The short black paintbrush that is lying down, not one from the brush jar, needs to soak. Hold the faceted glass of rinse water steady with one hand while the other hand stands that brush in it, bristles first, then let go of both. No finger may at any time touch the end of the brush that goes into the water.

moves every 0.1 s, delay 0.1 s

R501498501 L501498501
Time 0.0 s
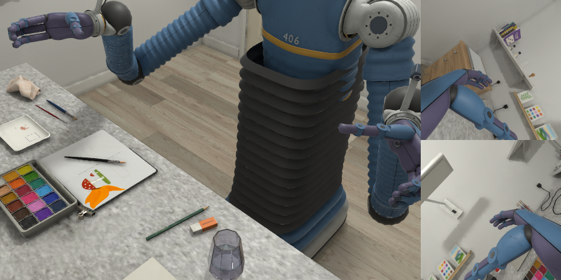C537 R413585452500486401400499500116t515473639i523611642m506611642r489611637e425678591 L563604371413484453456479587116t515527639i523389642m506389642r489389637e631720455

hold
Rr500488501
Rr499450491
Ri501500500r500429464
Rr502442437
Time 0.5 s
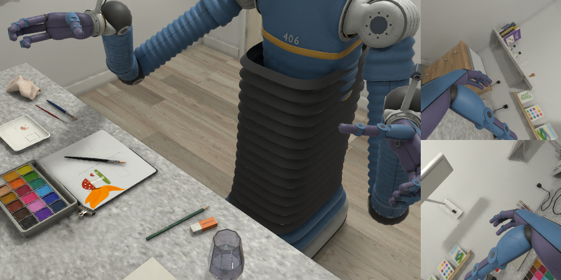C537 R413585451500486401400499500116t515473639i523611642m506611642r489572633e425678591 L563604371413484453456479587116t515527639i523389642m506389642r489389637e631720455

Rr502475448
hold
Rr501500493
hold
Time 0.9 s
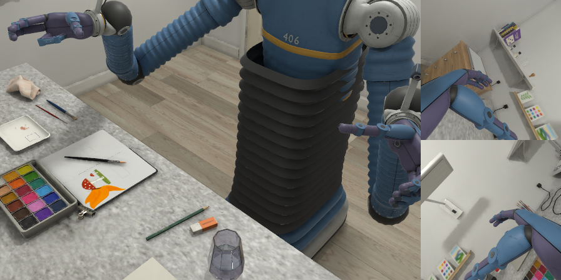C537 R413585452500486401400499500116t515473639i524611642m506611642r491531573e425678591 L563604371413484453456479587116t515527639i523389642m506389642r489389637e631720455

R500500501501500501500t500503501i500496500m500496500 L499500500500501500500t500497501i500504500m500504500r500504500
R500501502502499502500t500506502i500493500m500493500 L498503499499502499500t500494502i500507500m500507500r500507500
R501504503503498504500t500509502i500491500m500490500 L497507497498505498500t500491502i500505500m500505500r500505500
R501508504505496506500t500511502i500490500m500490500 L494511496498508496500i500505500m500505500r500505500
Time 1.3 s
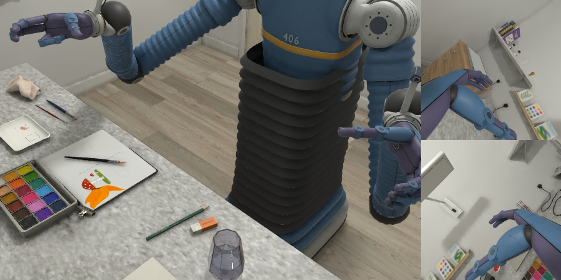C537 R413586452502488401400497499113t515477640i524605642m506605642r492531571e425677592 L562605371412485455458480588112t515522640i523395642m506395642r490394637e632720456

R501512505509495509500t500510503i500490500m500490500 L491517493498511494500t500498501i500501500m500501500r500505500
R500515506511494511500t500510502i500490500m500490500e485476537 L488522491497514493500t500489503i500507501m500504500
R500517507512493513500t500511500i500490500m500490500e485472540 L487526490496516493500t500499500i500502500m500502500r500501500
R500519507512493513500t500510498i500490500m500490500e486470539 L486526489496517493500t500497500i500502500r500501500
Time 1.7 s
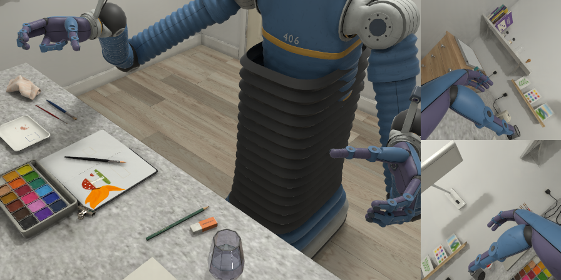C537 R414593453510502400402484490084t515492645i524591642m506591642r492531571e420671604 L557614368405491471473487595097t515512643i523400643m506399642r490399637e645718457

R501518507512493513500i500490500m500489500 L485526488496517492500t500487501i500508500m500505500
R501518506513493513500t500502497i500490500m500489500 L484527488496517492500t500503499i500500499m500501500
R501518506513493513500t500504499i500489500m500489500 L484527489496517492500i500497500
R501518506513492513500t500506501i500489500m500490500 L485527489496517491500
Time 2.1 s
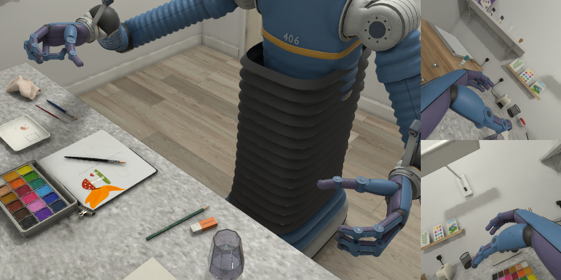C537 R414602456516520403407471478066t515498642i524579642m506579642r492531571e415658618 L550625365400500493493494600088t515506643i523405642m506402642r490400637e666710453

R501518506513492513500t500509501i500489500m500490500 L484526489496517491500i500499500
R501518506513493513500t500511501i500490500m500490500 L484526489497517492500
R501518506513493513500t500511501i500495500m500495500e493468515 L483526489497517492500
R502518505512493513500t500511501i500495500m500495500e493469512 L483526489496517492500
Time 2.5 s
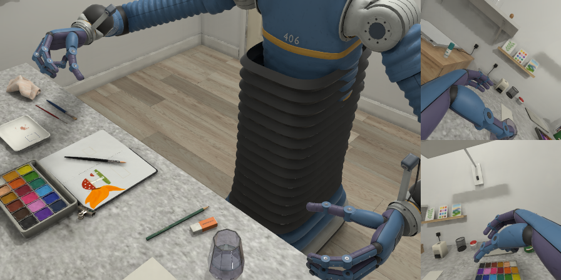C537 R415613458520544412418458460039t515509644i524563642m506564642r492531571e411645628 L543639361403514521521499598101t515516641i523400642m506400642r490400637e682693442

R502518505512493513500t500510500m500496500e494473509 L482525492496516492500
R502519505513493513500t500501500i500498499m500499499 L481526496496515492500
R502517506513493513500t500512501i499493498m500493498r500501498 L479524501496513493500
R502518506513493513500t500502500i500499500m500499500r500500499 L478523506497512494500
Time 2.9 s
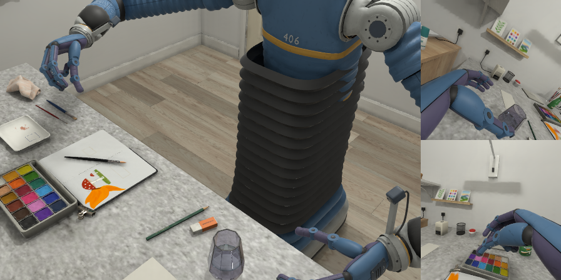C537 R415621460519561423430453446026t515519644i524560642m506560642r492531571e409633632 L536650359411524539541501591101t515516641i523400642m506400642r490400637e683682430

R502519505513493513500t500502500 L479521509498510495500
R503519505512492513500t500514499i499496498m500496498r500500498 L482517510498508496500
R503519505512492513500t500501499i500501500m500501500r500500501 L487512508498505497500
R503519505513493513500i500503501 L492506507499503498500
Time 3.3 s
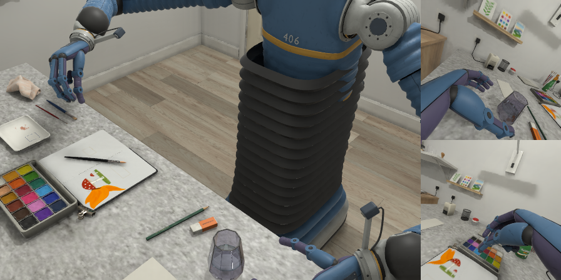C537 R416631463513577437446452431015t515527645i523557641m506557641r492531569e408627633 L528660362420532551554500584101t515516641i523400642m506400642r490400637e676684426

R504519504513493513500t500493500 L496502504
R504519504513493513500
R504520504512493513500
R503521503512493513500t500499500e496493489 L500498501
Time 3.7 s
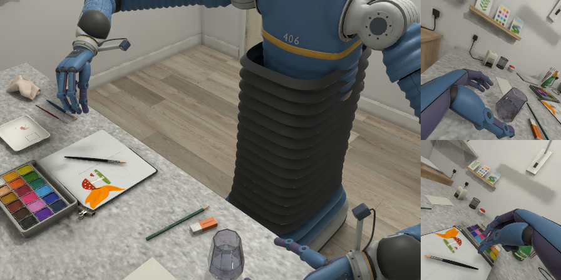C537 R417642465501590456465459416020t515524644i523559642m506559642r492531571e406623630 L525663364422534553556500583101t515516641i523400642m506400642r490400637e674684425

R501524501512494513500 L500498501
R500526499512494513500
R499527497511494511500
R498524495509495509500
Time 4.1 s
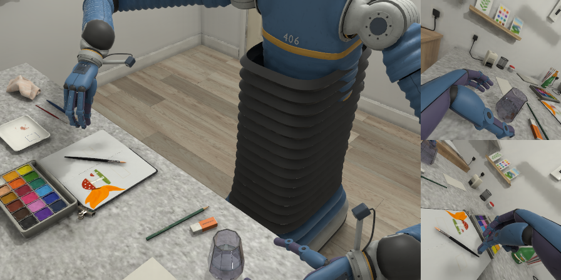C537 R416654466487595472480469407021t515524644i523560642m506559642r492531571e405621625 L525663364422534553556500583101t515516641i523400642m506400642r490400637e674684425

R497519495507496507500
R498513497505498505500
R499506499
hold
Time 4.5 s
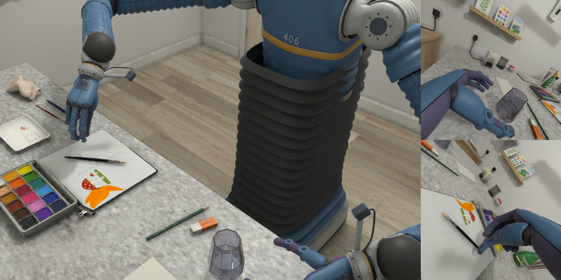C537 R415662465480596480487477404021t515524644i523560642m506559642r491531571e404623619 L525663364422534553556500583101t515516641i523400642m506400642r490400637e674684425

R500499501500499500500
hold
R500498501500500500500
hold
hold
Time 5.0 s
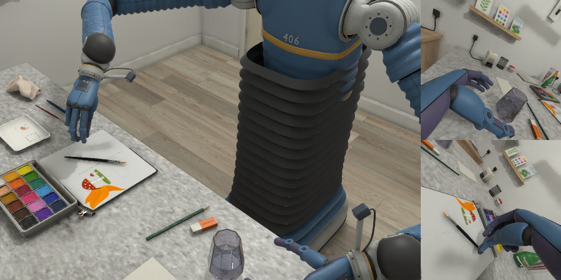C537 R415662464480596480488477403021t515524644i523560642m506559642r492531571e404623618 L525663364422534553556500583101t515516641i523400642m506400642r490400637e674684425

R501498502 L500497502
R501497502 L500496502
hold
hold
R500498501
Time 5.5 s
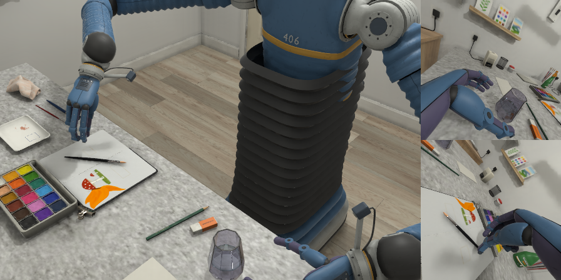C537 R415661465480596480487477403021t515524644i523560642m506559642r491531571e404623619 L525662364422534553556500583101t515516641i523400642m506400642r490400637e674684425

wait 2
R499500500501500499500 L498500502
R498502498503500497500 L494502504
R495506495506500495500 L488506506
R493509492508500493500 L484508508
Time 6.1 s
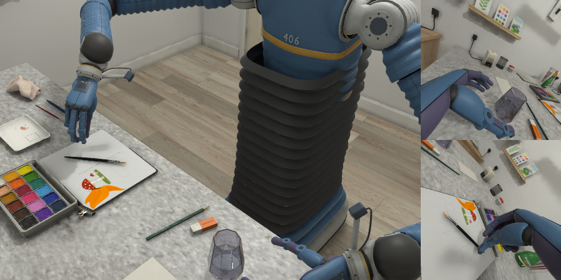C537 R414663464482597483487481403021t515524644i523560642m506559642r491531571e404623617 L523664365422534553556500583101t515516641i523400642m506400642r490400637e673684425

R492511490510500491500 L481509511
R492513489511500490500e497496472 L479507513
R492513491510500492500 L479505514
R494511494508499494500 L482503513t500498500i500502500m500502500r500502500
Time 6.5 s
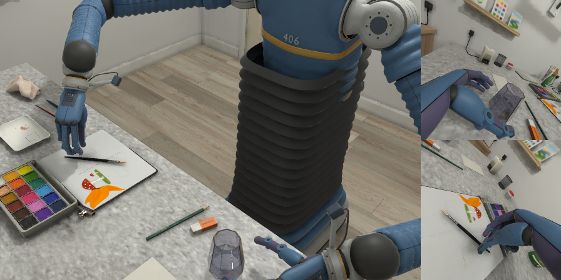C537 R412668461494600496486495401021t515524644i523560642m506559642r491531571e402622608 L516668369422534553556500583101t515516641i523400642m506400642r490400637e668687425

R497510497505499496500 L485502512t500496501i500505500m500505500r500505500
R499508499502500498500 L488499509t500496502i500505500m500505500r500505500
R500505500 L492498506i500505500m500505500r500505500
R500502501 L496498504t500499499i500505500m500505500r500505500
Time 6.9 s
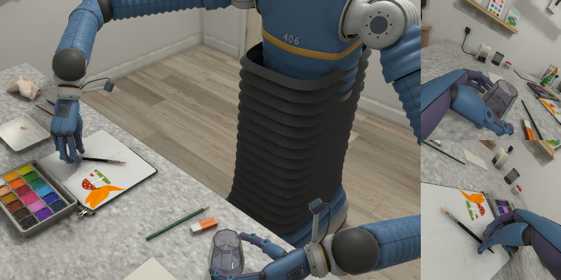C537 R410673459501600504486505401021t515524644i523560642m506559642r491531571e402622603 L509669374422534553556500583092t515513643i523405642m506405642r490405637e664690425

R500500501 Lt500499501i500505500m500505500r500505500
Lt500495498i500505500m500505500r500505500
Li500505500m500505500r500505500
Lt500493498i500505500m500505500r500505500
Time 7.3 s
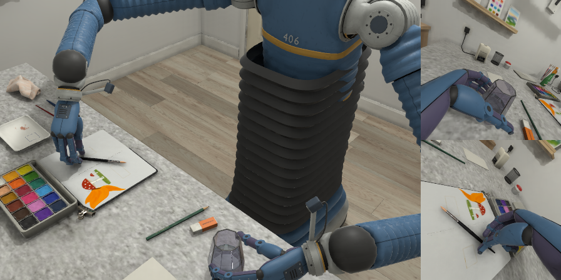C537 R410674459501600504486504401021t515524644i523560642m506559642r492531571e402623603 L508669374422534553556500583084t515511643i523412642m506412642r490412637e664690425

Li500505500m500505500r500505500
Lt500499500i500505500m501500500r500505500
R500500501 Li500505500m500499500r499500500
R500502501 Lt500498501i500501500m500501500r499500500
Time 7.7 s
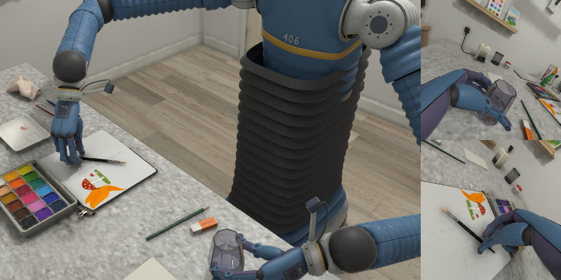C537 R410674459501600504486504401021t515524644i523560642m506559642r492531571e402623603 L508669374422534553556500583076t515507641i523417642m506414642r490416637e664690425

R501504501 Lt500493502i500502500m500503500r500501500
R501505501 Lt500488503i499505499m500504499
R501506502 Lt500487503i499508499m500505499r501503500
L500499501
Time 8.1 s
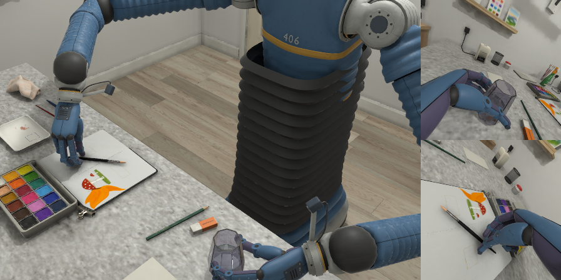C537 R410675459500600504486504401021t515523644i523559641m506559642r492531571e402623603 L508669374422534553556500583072t515503643i523418642m506414642r489416638e664690425

Rt500504500i501498501m500498501 Li500509499m500506499
Rt500505500i501497501m500496501
Rm500496500 Lr500503499
Rt500505500i500496501m500495500
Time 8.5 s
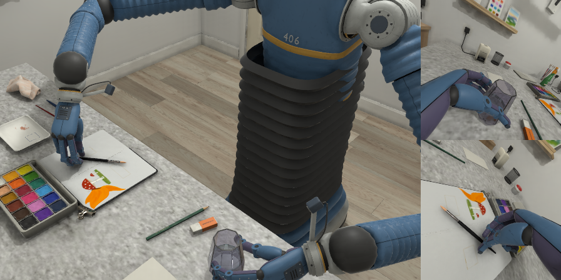C537 R410675459500600503486503401016t515525644i524557642m506556642r491531571e402624603 L508669374422534553556500583071t515503643i524419642m506415642r490416638e664690425

Rt500505500i500496501m500495500
R500505502t500505500i500496501m500495500
Rt500505500i500495500m500495500
Ri500495500m500495500
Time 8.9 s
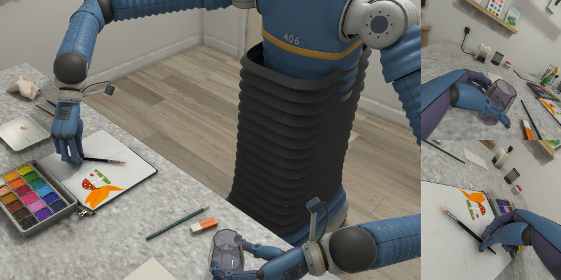C537 R410675458500600503486503401008t514529644i524553642m506550642r491531571e402624603 L508669374422534553556500583071t515503643i524419642m506415642r490417637e664690425

Rt500504499i500495500
R501504503t501500500i500496501m501500500
Rt501503500i499500500m500499499r500500499
Rt501507500i499500499m500496498r500500497
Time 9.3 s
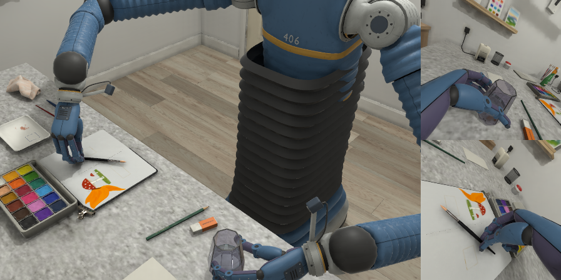C537 R410675458500600503486503401003t514529644i524547642m506547642r491531571e402624602 L508669374422534553556500583071t515503643i524419642m506415642r490417637e664690425

R500505503t501512500i499498499m499494497r500500496
Ri499497499r500500496
Rt501509499m500496498r500501496
R500505502r500501496
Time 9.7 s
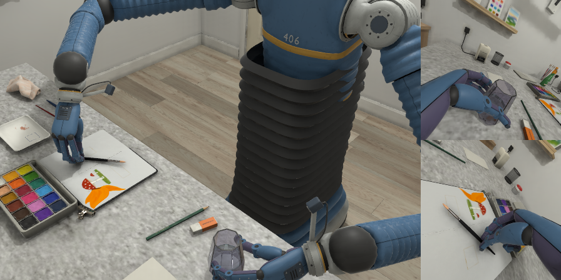C537 R410675459501600504486504401001t514531644i523548641m506546642r492532566e402624603 L508669374422534553556500583071t515503643i524419642m506415642r490417637e664690425

Rt501507500i500499500m500497499r500501497
hold
Rt501506500r500501499
hold
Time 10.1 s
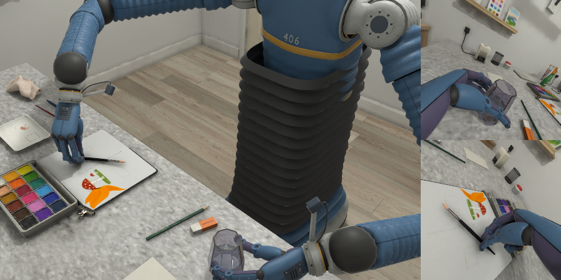C537 R410675459500600504486504401001t514531644i523548641m506546642r491534562e402624603 L508669374422534553556500583071t515503643i523419642m506415642r490417637e664690425

Lt500491502i498508499r500503500
hold
R500503502
R500501502
R500497502
R500491502r500501499
R502482501499499501500t500506500
R504474499498497503500t500507500i500497499r500501498
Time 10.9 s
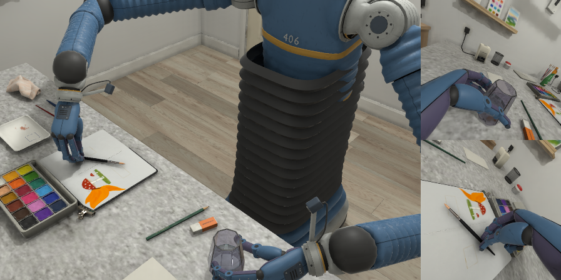C537 R410674459501600504486504401002t515531644i524549642m506546642r491534561e402623603 L508669374422534553556500583071t515503643i523419642m506415642r490417637e664690425

R506468497497495505500
R507463496496493507500t500506500e498486498
R511459493494490508500
R516459490493488510500i499498500
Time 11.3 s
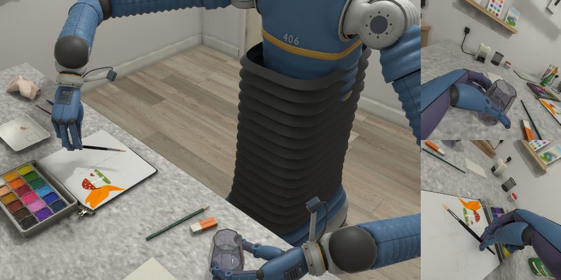C537 R412661457493600500493499400001t514531644i524548642m506546642r491535560e402619602 L508669374422534553556500583071t515503643i523419642m506415642r490417637e664690425

R522464484492488511500
R528469479492488511500
R533475473492487511500e500495474
R537479469492487511500e501496469
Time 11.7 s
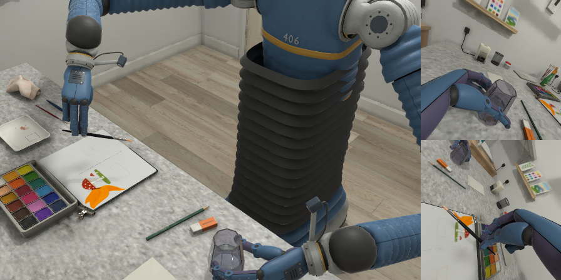C537 R420646450479597487512489401001t514531644i524548643m506546642r491535560e401615598 L508669374422534553556500583071t515503643i523419642m506415642r490417637e664690425

R540483466492487511500e502500466
R542484466491487511500e504501463
R541484466491488511500t501504499i500498499m500497499r500500501e505501462
R539484467492488511500e506501462
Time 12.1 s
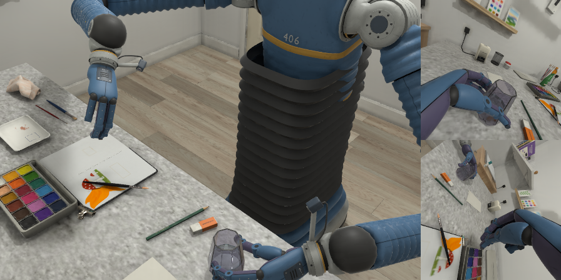C537 R436638434468590471533482407000t514534644i523547642m506545641r491535560e402613584 L508669374422534553556500583071t515503643i523419642m506415642r490417637e664690425

R525490480495492507500t501504500e504502476 Lt499491501i500508499m500504500r500502500
R508495494t500505500i499497499
Rt500505500
R500498502500500500500
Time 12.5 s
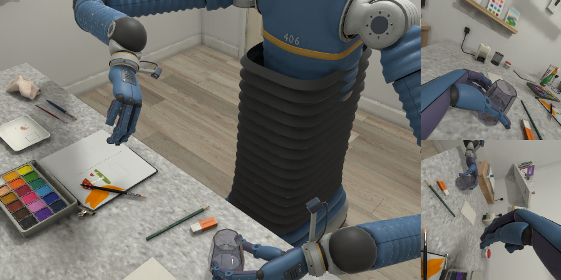C537 R446634424462584461545479413000t515535644i524546642m506544642r491535560e403613574 L508669374422534553556500583072t515504642i523419642m506415642r490417637e664690425

R501499501 L500498501
hold
hold
hold
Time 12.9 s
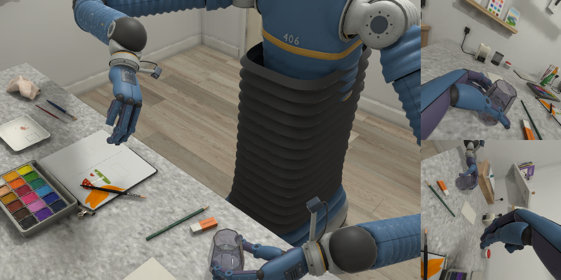C537 R446634424462584461545480413000t515535644i523545642m506544642r491535560e403613574 L508669374422534553556500583071t515504642i523419642m506415642r490417637e664690425

R498500503500501499500
R497503505500503498500t500503500i500500499m500500499r500499501
R495506507500505497500t500496500i501506500m500507500r500498505
R492509509500507495500t500490501i501512501m500513501r500499507 Lt501491502r500502500
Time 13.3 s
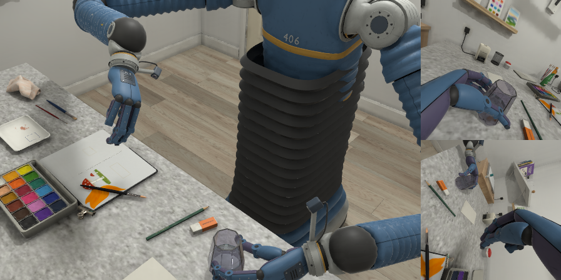C537 R446635425463584462543479412000t515535644i523546642m506545642r491535561e403613575 L508669374422534553556500583071t515504642i523419642m506415642r490417637e664690425

R489513512500510493500t500489501i500512501m500513501r500499507
R487517514500513492500r500498505
R486519515500514491500t500497500
R485520515500514491500
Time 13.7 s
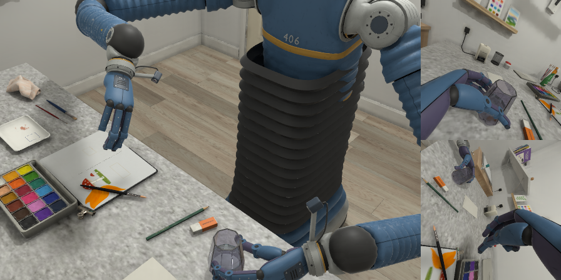C537 R442640429465587466531476408018t515525645i524558642m506558642r491533569e403619579 L508669374422534553556500583071t515504642i523419642m506415642r490417638e664690425

R485521514500515491500
R486523511501515491500e502517507
R487525507501514491500e503517503
R489525503500513492500e504517499
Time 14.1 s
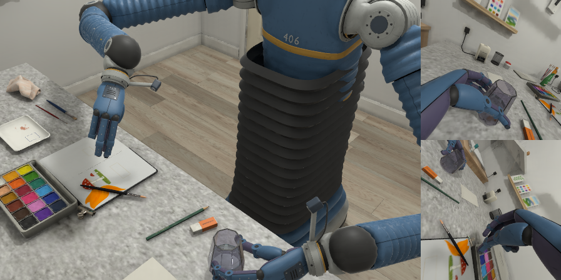C537 R436651435472592474504474404021t515524645i524560642m506560642r491531570e404626584 L508669374422534553556500583071t515504642i523419642m506415642r490417638e664690425

R492524499500511493500e504517497
R494520497500509495500e504514494
R497514497500506496500
R498508498500504498500
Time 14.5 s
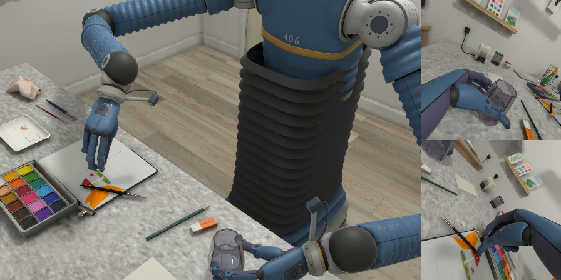C537 R432662435478595479485475404021t515524645i524560642m506560642r491531570e405633584 L508669374422534553556500583071t515504642i523419642m506415642r490417638e664690425

hold
R500500501
hold
hold
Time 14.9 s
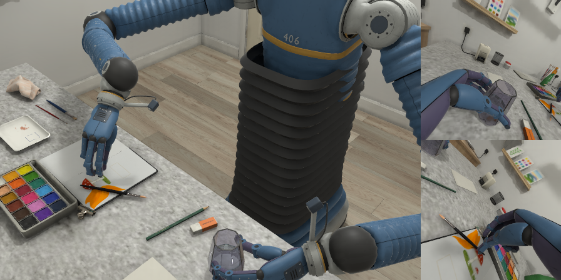C537 R432664434479596479481475405021t515524645i524560642m506560642r491531570e406634583 L508669374422534553556500583071t515504642i523419642m506415642r490417638e664690425

R500499500501500499500
R499501499504500497500
R498504496507500495500
R496506495510500494500
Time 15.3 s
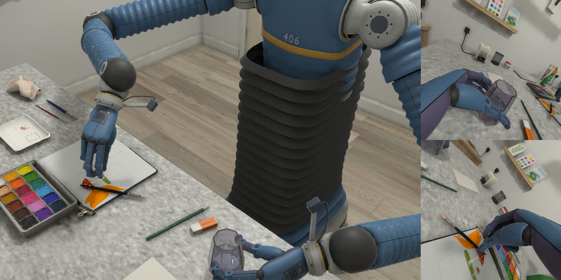C537 R432665434482597483480480404021t515524645i524560642m506560642r491531570e406634582 L508669374422534553556500583071t515504642i523419642m506415642r490417638e664690425

R495509493512500493500
R495510492513500493500
R496511494511499493500
R497510496509499494500
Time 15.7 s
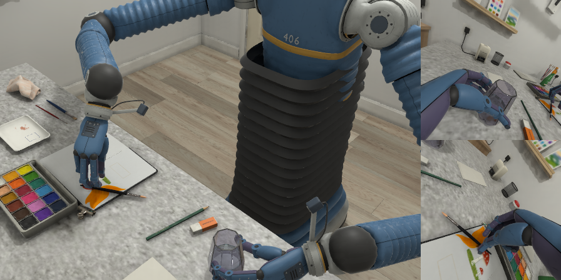C537 R430670431492600501480499402021t515524645i524560642m506560642r491531570e406631574 L508669374422534553556500583071t515504642i523419642m506415642r490417638e664690425

R497509498506500497500
R499507499
R500505501
R500502501500500499500
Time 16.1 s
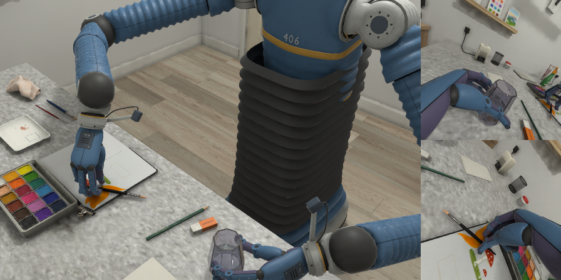C537 R430675430496600508480507402021t515524645i524560642m506560642r491531570e407632569 L508669374422534553556500583071t515504642i523419642m506415642r490417638e664690425

R500500501
hold
hold
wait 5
R499500502
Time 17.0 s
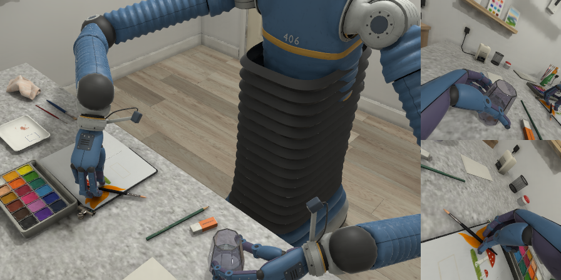C537 R430675430497600508480507402021t515524645i524560642m506560642r491531570e408632569 L508669374422534553556500583071t515504642i523419642m506415642r490417638e664690425

R499503502
R500505502
R500506502
R500507502
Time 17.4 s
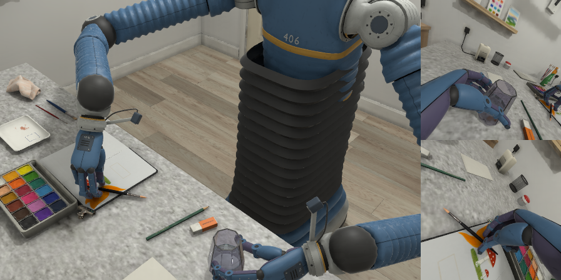C537 R429676431497600508480507402021t515523645i524559642m506559642r491531570e408633570 L508669374422534553556500583071t515504642i523419642m506415642r490417638e664690425

hold
Rt500503500i500498501m500497501
Rt500505500i500497501m500496501
Ri500496501m500495501
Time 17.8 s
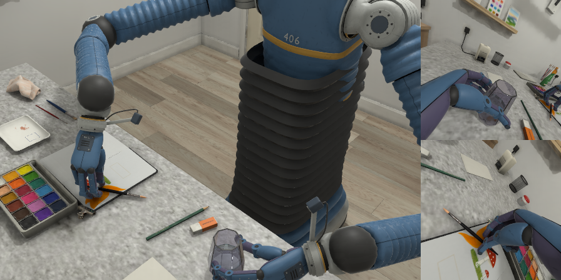C537 R429676430497600507480506402020t514523644i523558642m506557642r491531570e408633570 L508669374422534553556500583071t515504642i523419642m506415642r490417638e664690425

Rt501505500i500496500m500495500
Rt501505500i500495500m500495500
R500506503t501505500i500495500m500495500 L500498501
R500506503t500505500m500495500
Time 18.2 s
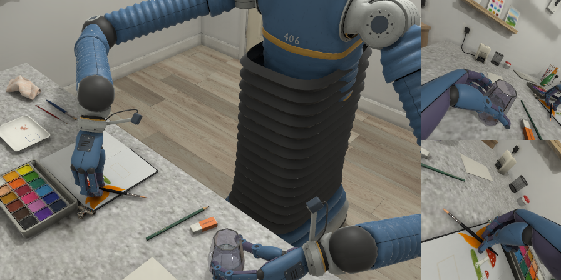C537 R429676430497600507480506402011t514526644i524553642m506550642r491531570e408633570 L508669374422534553556500583071t515504642i523419642m506415642r490417638e664690425

Ri500496500m500496500
Rt500505499i500496500m500497500
Rt501505500i500496501
Rt501501500i500501501m500501500
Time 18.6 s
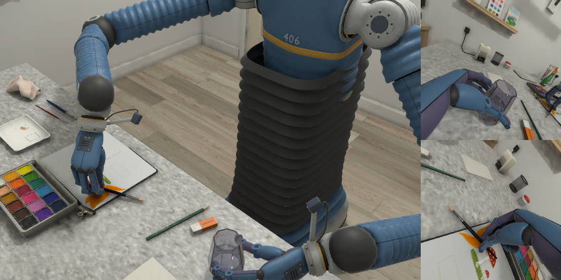C537 R430677430497600507480506402005t514528644i524549641m506546642r491531570e408633570 L508669374422534553556500583071t515504642i523419642m506415642r490417638e664690425

Rt501504500i499500500m500498499r500500499
R500507503t501509500i499499499m500496498r500501497
Rt501512500i499497499m500495498r500500496 Lt502491502i498508499m499504500r501502500
Rr500500496
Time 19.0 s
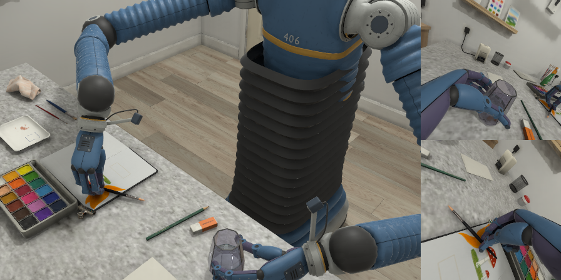C537 R430677430497600507480507402004t514528644i523548641m506545642r491531569e408633569 L508669374422534553556500583071t515503642i523419642m506415642r490417638e664690425

Rr500501496
Rr500501496
hold
Rm499496498r500501497
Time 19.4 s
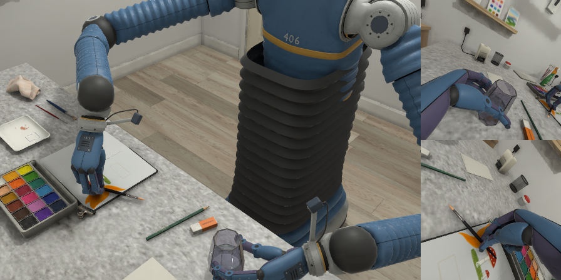C537 R430677430497600507480507402003t514529644i523548641m507545641r491532563e408633569 L508669374422534553556500583071t516503642i523419642m506415643r490417638e664690425

hold
Rr500501497
R499505502
R499504502t501509500r500502498
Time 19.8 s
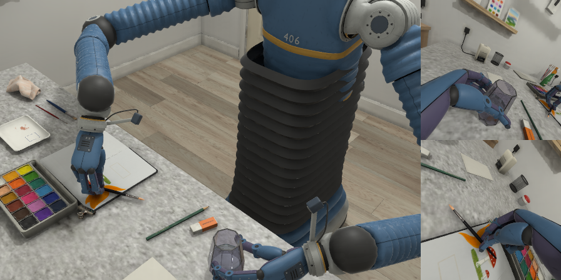C537 R430677430497600508480507402003t514529644i523548641m506545641r491534559e408633569 L508669374422534553556500583071t516503642i523419642m506415643r490417638e664690425

R499502502i500498500m500497499
R500497502t501508500i500499500
R500492502500500501500
R501483501499499502500t500507500 Lt500491502r500502500
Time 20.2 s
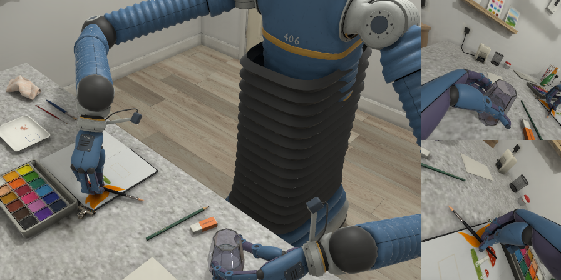C537 R430676431497600508480507402003t514529644i523548642m506545642r491535558e408633569 L508669374422534553556500583071t516504642i523419642m506415643r490417638e664690425

R503475500498497503500t500506500r500500501
R506467499497494505500i500498499
R508463497496492506500r500499501
R511460495494490508500e498483495
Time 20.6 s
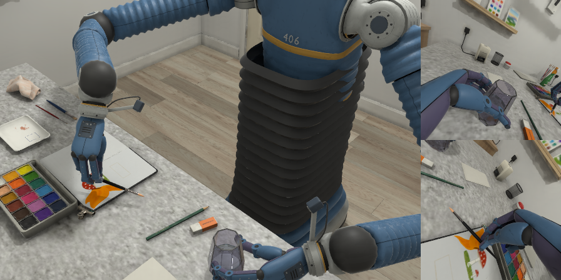C537 R431665430491599504486503401001t514531644i523547641m506545642r491535559e407629569 L508669374422534553556500583071t515503642i522419642m506415643r490417638e664690425

R514459493493488510500r500499501e498482494
R518462490493487511500e500485490
R523469486493486511500e502490487
R526475483492486511500e503494485
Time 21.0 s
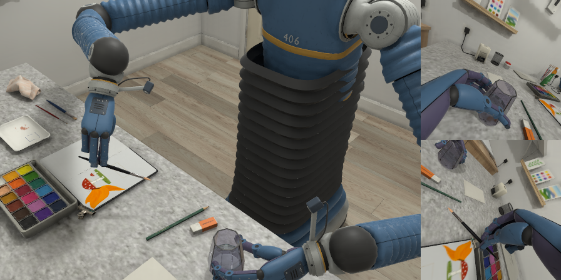C537 R436651426478597494501494400001t514531644i523547641m506545642r491534560e406622567 L508669374422534553556500583071t515503642i522419642m506415643r490417638e664690425

R528479481492486511500e504495483
R530484480492487511500
R530484480492487511500
R531484480492486511500
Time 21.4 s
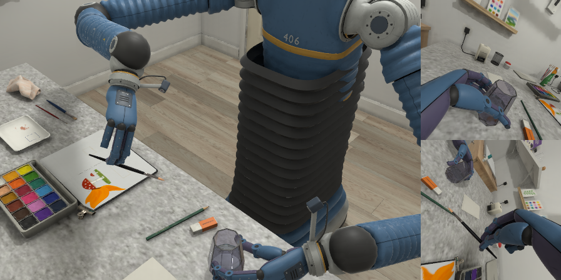C537 R448641415464590475526484405001t514531644i523547641m506545642r491534560e408619560 L508669374422534553556500583071t515503642i522419642m506415643r490417638e664690425

R530483480492486511500i499500500m500495497
R530484480492486511500
R529485480492486511500e507495481
R529485479492486511500e507493481
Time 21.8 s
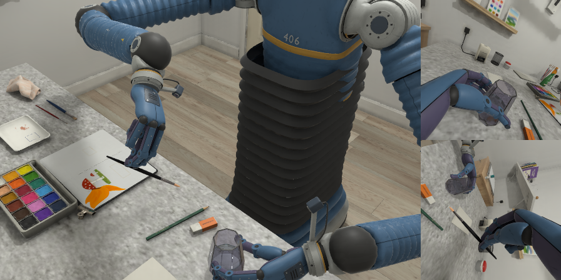C537 R459635406457581460545481413001t515531644i523547641m506545642r491534560e410618552 L508669374422534553556500583071t515503642i522419642m506415643r490417638e664690425

R529485479492486511500
R529485480492486511500
R529485480492487511500
R529484480492487511500
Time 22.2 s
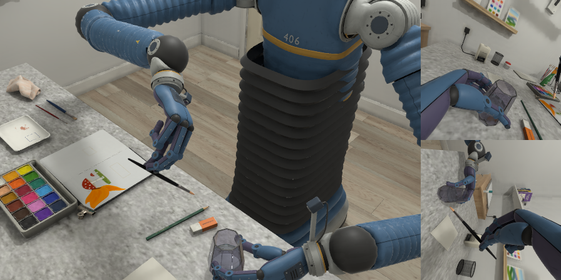C537 R471628395455568442565481426001t515530644i522547641m507545642r491534560e413614544 L508669374422534553556500583071t515503642i522419642m506415643r490417638e664690425

R528484480493486511500
R528485480492486511500
R528486479492486511500e510486481
R527489479492486511500
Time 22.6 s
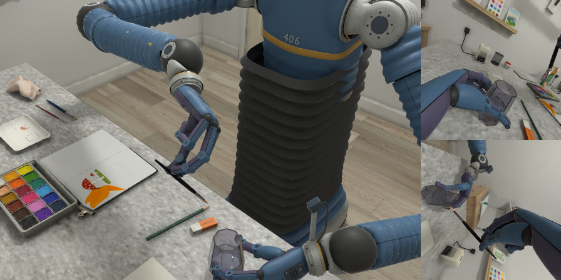C537 R484622385457554427581486443001t515530644i522547641m507545642r491534560e417610535 L508669374422534553556500583071t515503642i522419642m506415643r490417638e664690425

R526492480492486511500
R525500482493486511500
R523504483493487510500
R520507485494489508500
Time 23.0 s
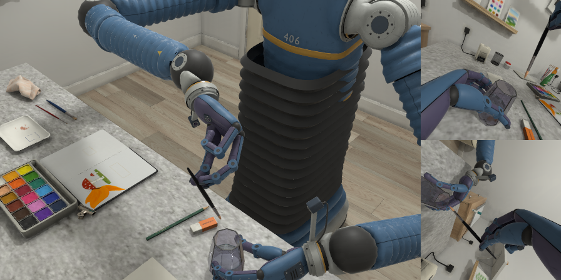C537 R495619375466539414592496462001t515530644i522547641m507545642r491534560e421604528 L508669374422534553556500583071t515503642i522419642m506415643r490417638e664690425

R516509488495491507500
R511505493496493505500 Lt499491502i500507499m501504499r499502500
R506503496497496503500
hold
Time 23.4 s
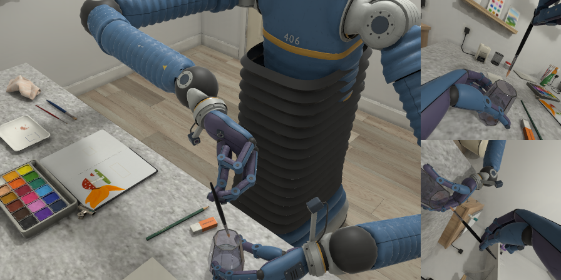C537 R503622369475528407597504475001t515530644i522547641m507545642r491534560e424602524 L508669374422534553556500583071t515503642i523419642m506416643r490417638e664690425

hold
hold
hold
R500499501502499500500
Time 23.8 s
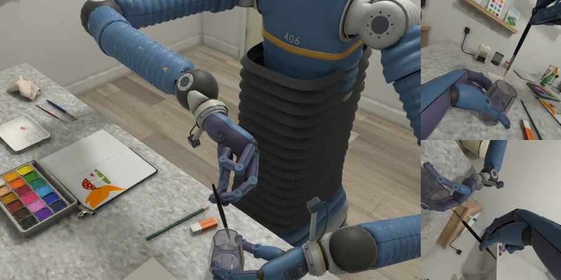C537 R503622368476527407597504476001t515530644i522547641m507545642r491534560e425602523 L508669374422534553556500583071t515503643i523419642m506416643r489417638e664690425

R500501501504499500500
R500506502506499500500
R500512502507499500500
R499517503506499500500
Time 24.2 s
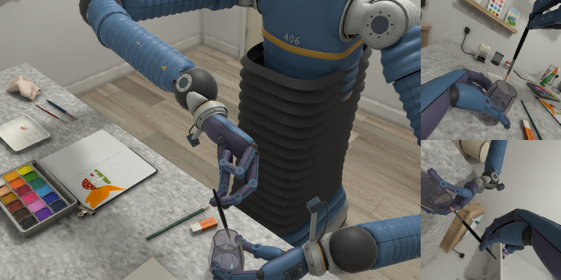C537 R504625368477533409597506478001t515530644i522547641m507545642r491534560e425595522 L508669374422534553556500583071t515503643i523419642m507416643r489417638e664690425

R500523504505500500500
R501529505503500500500 Lt501491502
R503531505
R502530505
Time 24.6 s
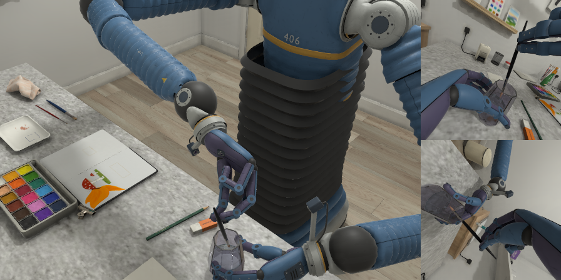C537 R504636369477539411597507479001t515530644i522547641m507545642r491534560e426594522 L508669374422534553556500583071t515503643i523419642m507416643r489417638e664690425

R502525505
R502519504 Lt500487503i499508499m499505499r500502499
R502514503
R501509503
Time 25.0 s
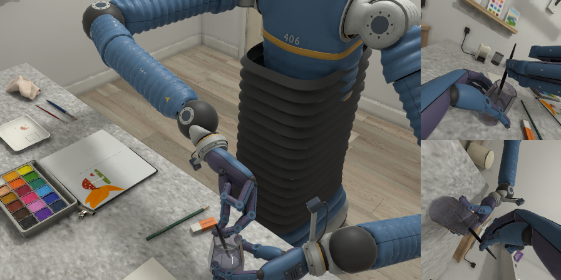C537 R505647371477539411597507479001t515530644i522547641m507545642r491534560e426606522 L508669374422534553556500583070t515502643i523419642m506416643r489417637e664690425

R500505502
R500503502
hold
hold
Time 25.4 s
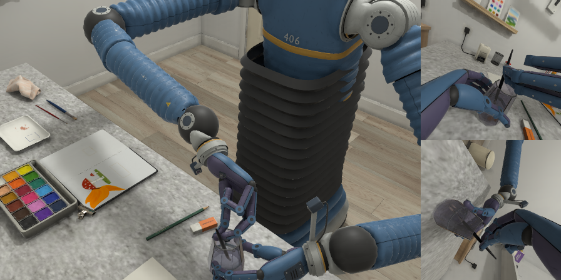C537 R505650371477539411597507479001t515530644i522547641m507545642r491534560e426609522 L508669374422534553556500583069t515502643i523419643m506416643r489417637e664690425

R500499501
hold
hold
Rt501504500i501498500m500499500
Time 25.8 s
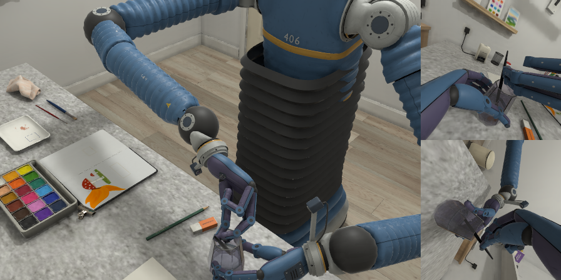C537 R505650371477539411597507479000t514532644i522547641m506543641r491534560e426610522 L508669374422534553556500583069t515502643i523419643m506416643r489417637e664690425

R500498502t501501500i501501500m500502500r500500501
R500498503t500491500i501512501m500514501r500498505
R501498503t500480500i501522501m501523501r500497508
R501497503t500478500i500523501m500523501r500498508
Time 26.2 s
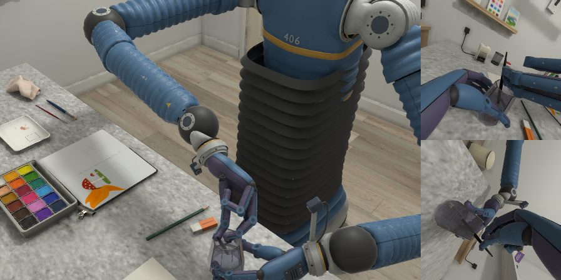C537 R505650371477539411597507479011t515528645i524555642m506552642r491533563e425610522 L508669374422534553556500583069t515502643i523419643m506416643r489417637e664690425

R501496505t500486499m500516500r500499505 Lt500491502i499506499m500503499r500500501
R501495508 Lt500502502i500495500m500495500r500492501
R503493512r500500501 Lt500513500i500484500m500486500r500485500
R505491517 Lt500516498i500481500m500484500r500483499
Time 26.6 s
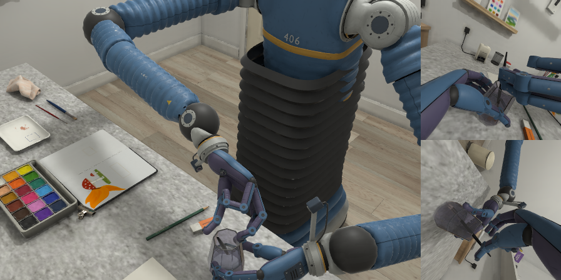C537 R505649373477539411597507479048t515510644i524574643m507573642r492531570e425610523 L508669374422534553556500583073t515502645i523416643m506412642r489412638e664690425

R506487524 Lt500515496
R507483530 Lt500507497
R508479535
R509476538
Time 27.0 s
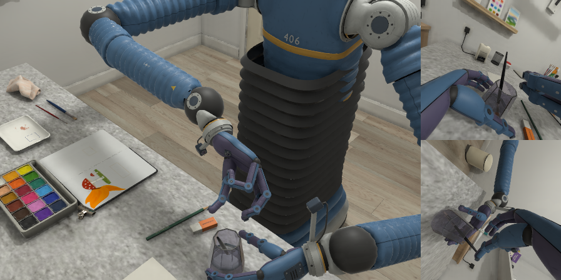C537 R508644384477539411597507479048t515510644i524574643m507573642r491531570e421611529 L508669374422534553556500583104t515518642i523399642m506399642r489398637e664690425

R510476538 L502498500
R509478535 L505497498
R507482528 L510495494
R504487519 L516493490
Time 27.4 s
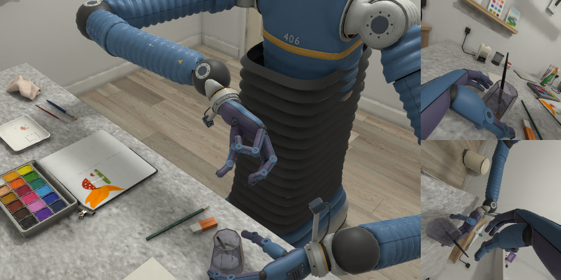C537 R512635399477538411597507479048t515510644i524574643m507573642r491531570e417610536 L510669373422534553556500583105t515519641i523399642m506398642r489398637e664689425

R503492511 L521491487
L524488485
R500498502 L527483483
L529477482
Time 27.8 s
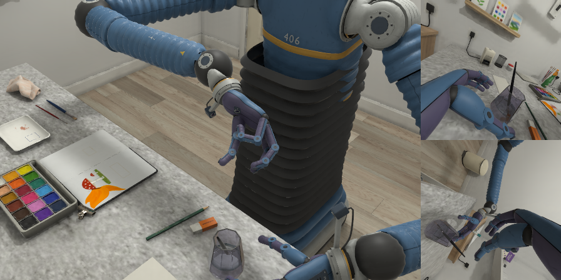C537 R513633402477539411597507479048t515510644i524574643m507573642r491531570e415608539 L519665367422534553556500583105t515519641i523399642m506398642r489398637e669686425

L529473482
L528472483
L523476486
L516482491
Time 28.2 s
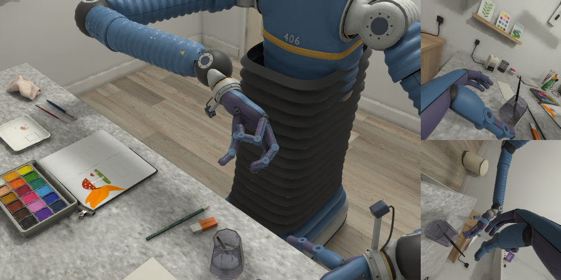C537 R513633402477539411597507479048t515510644i524574643m507573642r491531570e415608539 L530656359422534553556500583105t515519641i523399642m506398642r489398637e675680423

L508489496
L503494499
hold
hold
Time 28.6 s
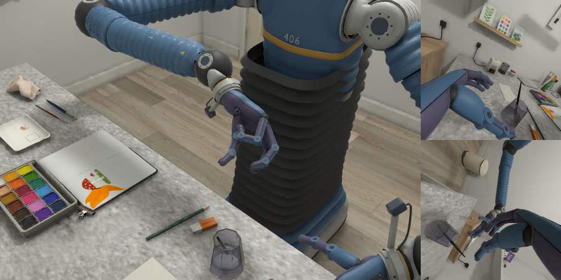C537 R513633402477539411597507479048t515510644i524574643m507573642r491531570e415608539 L534652356422534553556500583105t515519641i523399642m506398642r489398637e677678422

hold
hold
hold
hold
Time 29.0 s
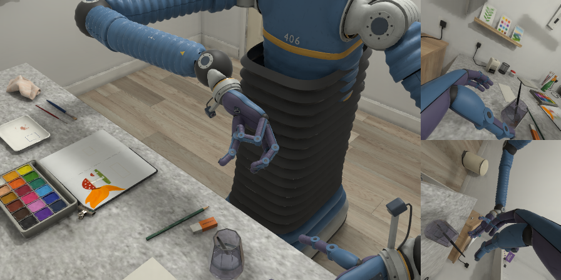C537 R513633402477539411597507479048t515510644i524574643m507573642r491531570e415608539 L534652356422534553556500583105t515519641i523399642m506398642r489398637e677678422

hold
hold
hold
hold
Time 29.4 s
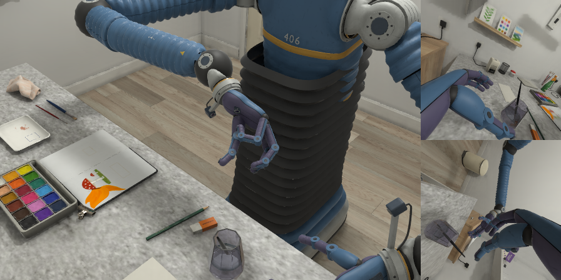C537 R513633402477539411597507479048t515510644i524574643m507573642r491531570e415608539 L534652356422534553556500583105t515519641i523399642m506398642r489398637e677678422

hold
hold
hold
hold
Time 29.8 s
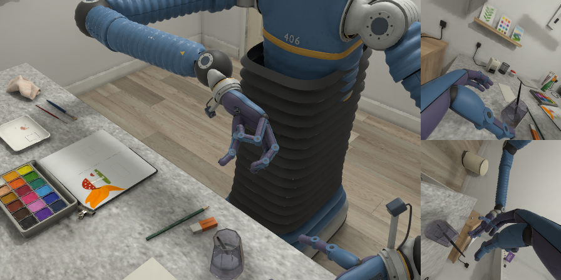C537 R513633402477539411597507479048t515510644i524574643m507573642r491531570e415608539 L534652356422534553556500583105t515519641i523399642m506398642r489398637e677678422

hold
hold
hold
hold
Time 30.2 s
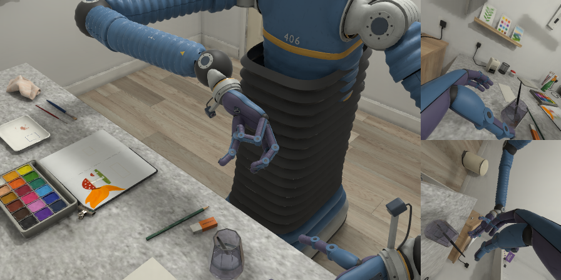C537 R513633402477539411597507479048t515510644i524574643m507573642r491531570e415608539 L534652356422534553556500583105t515519641i523399642m506398642r489398637e677678422

hold
hold
hold
hold
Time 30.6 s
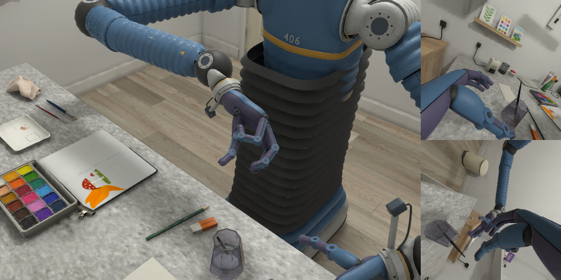C537 R513633402477539411597507479048t515510644i524574643m507573642r491531570e415608539 L534652356422534553556500583105t515519641i523399642m506398642r489398637e677678422

hold
hold
hold
hold
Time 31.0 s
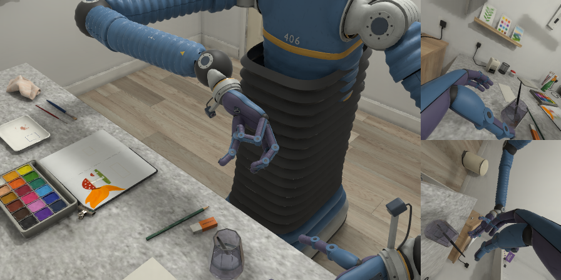C537 R513633402477539411597507479048t515510644i524574643m507573642r491531570e415608539 L534652356422534553556500583105t515519641i523399642m506398642r489398637e677678422

hold
hold
hold
hold
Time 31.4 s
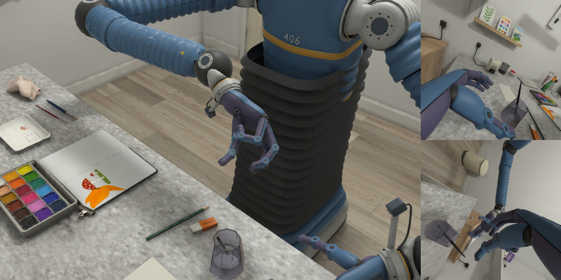C537 R513633402477539411597507479048t515510644i524574643m507573642r491531570e415608539 L534652356422534553556500583105t515519641i523399642m506398642r489398637e677678422

hold
hold
hold
hold
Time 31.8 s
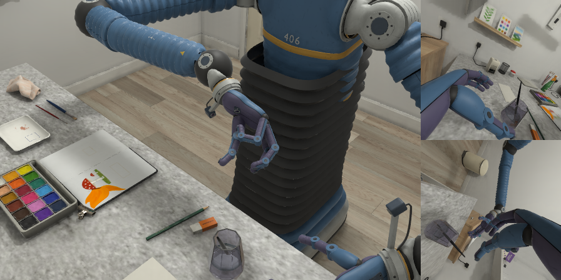C537 R513633402477539411597507479048t515510644i524574643m507573642r491531570e415608539 L534652356422534553556500583105t515519641i523399642m506398642r489398637e677678422

hold
hold
hold
hold
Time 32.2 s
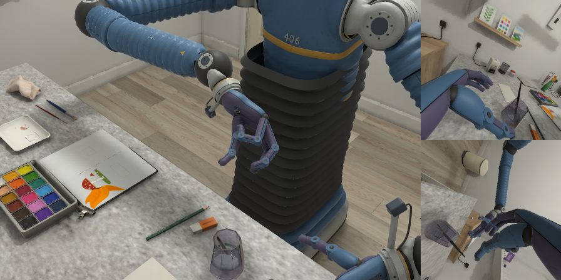C537 R513633402477539411597507479048t515510644i524574643m507573642r491531570e415608539 L534652356422534553556500583105t515519641i523399642m506398642r489398637e677678422

hold
hold
hold
hold
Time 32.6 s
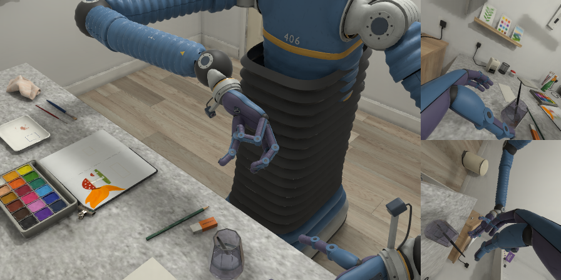C537 R513633402477539411597507479048t515510644i524574643m507573642r491531570e415608539 L534652356422534553556500583105t515519641i523399642m506398642r489398637e677678422

done
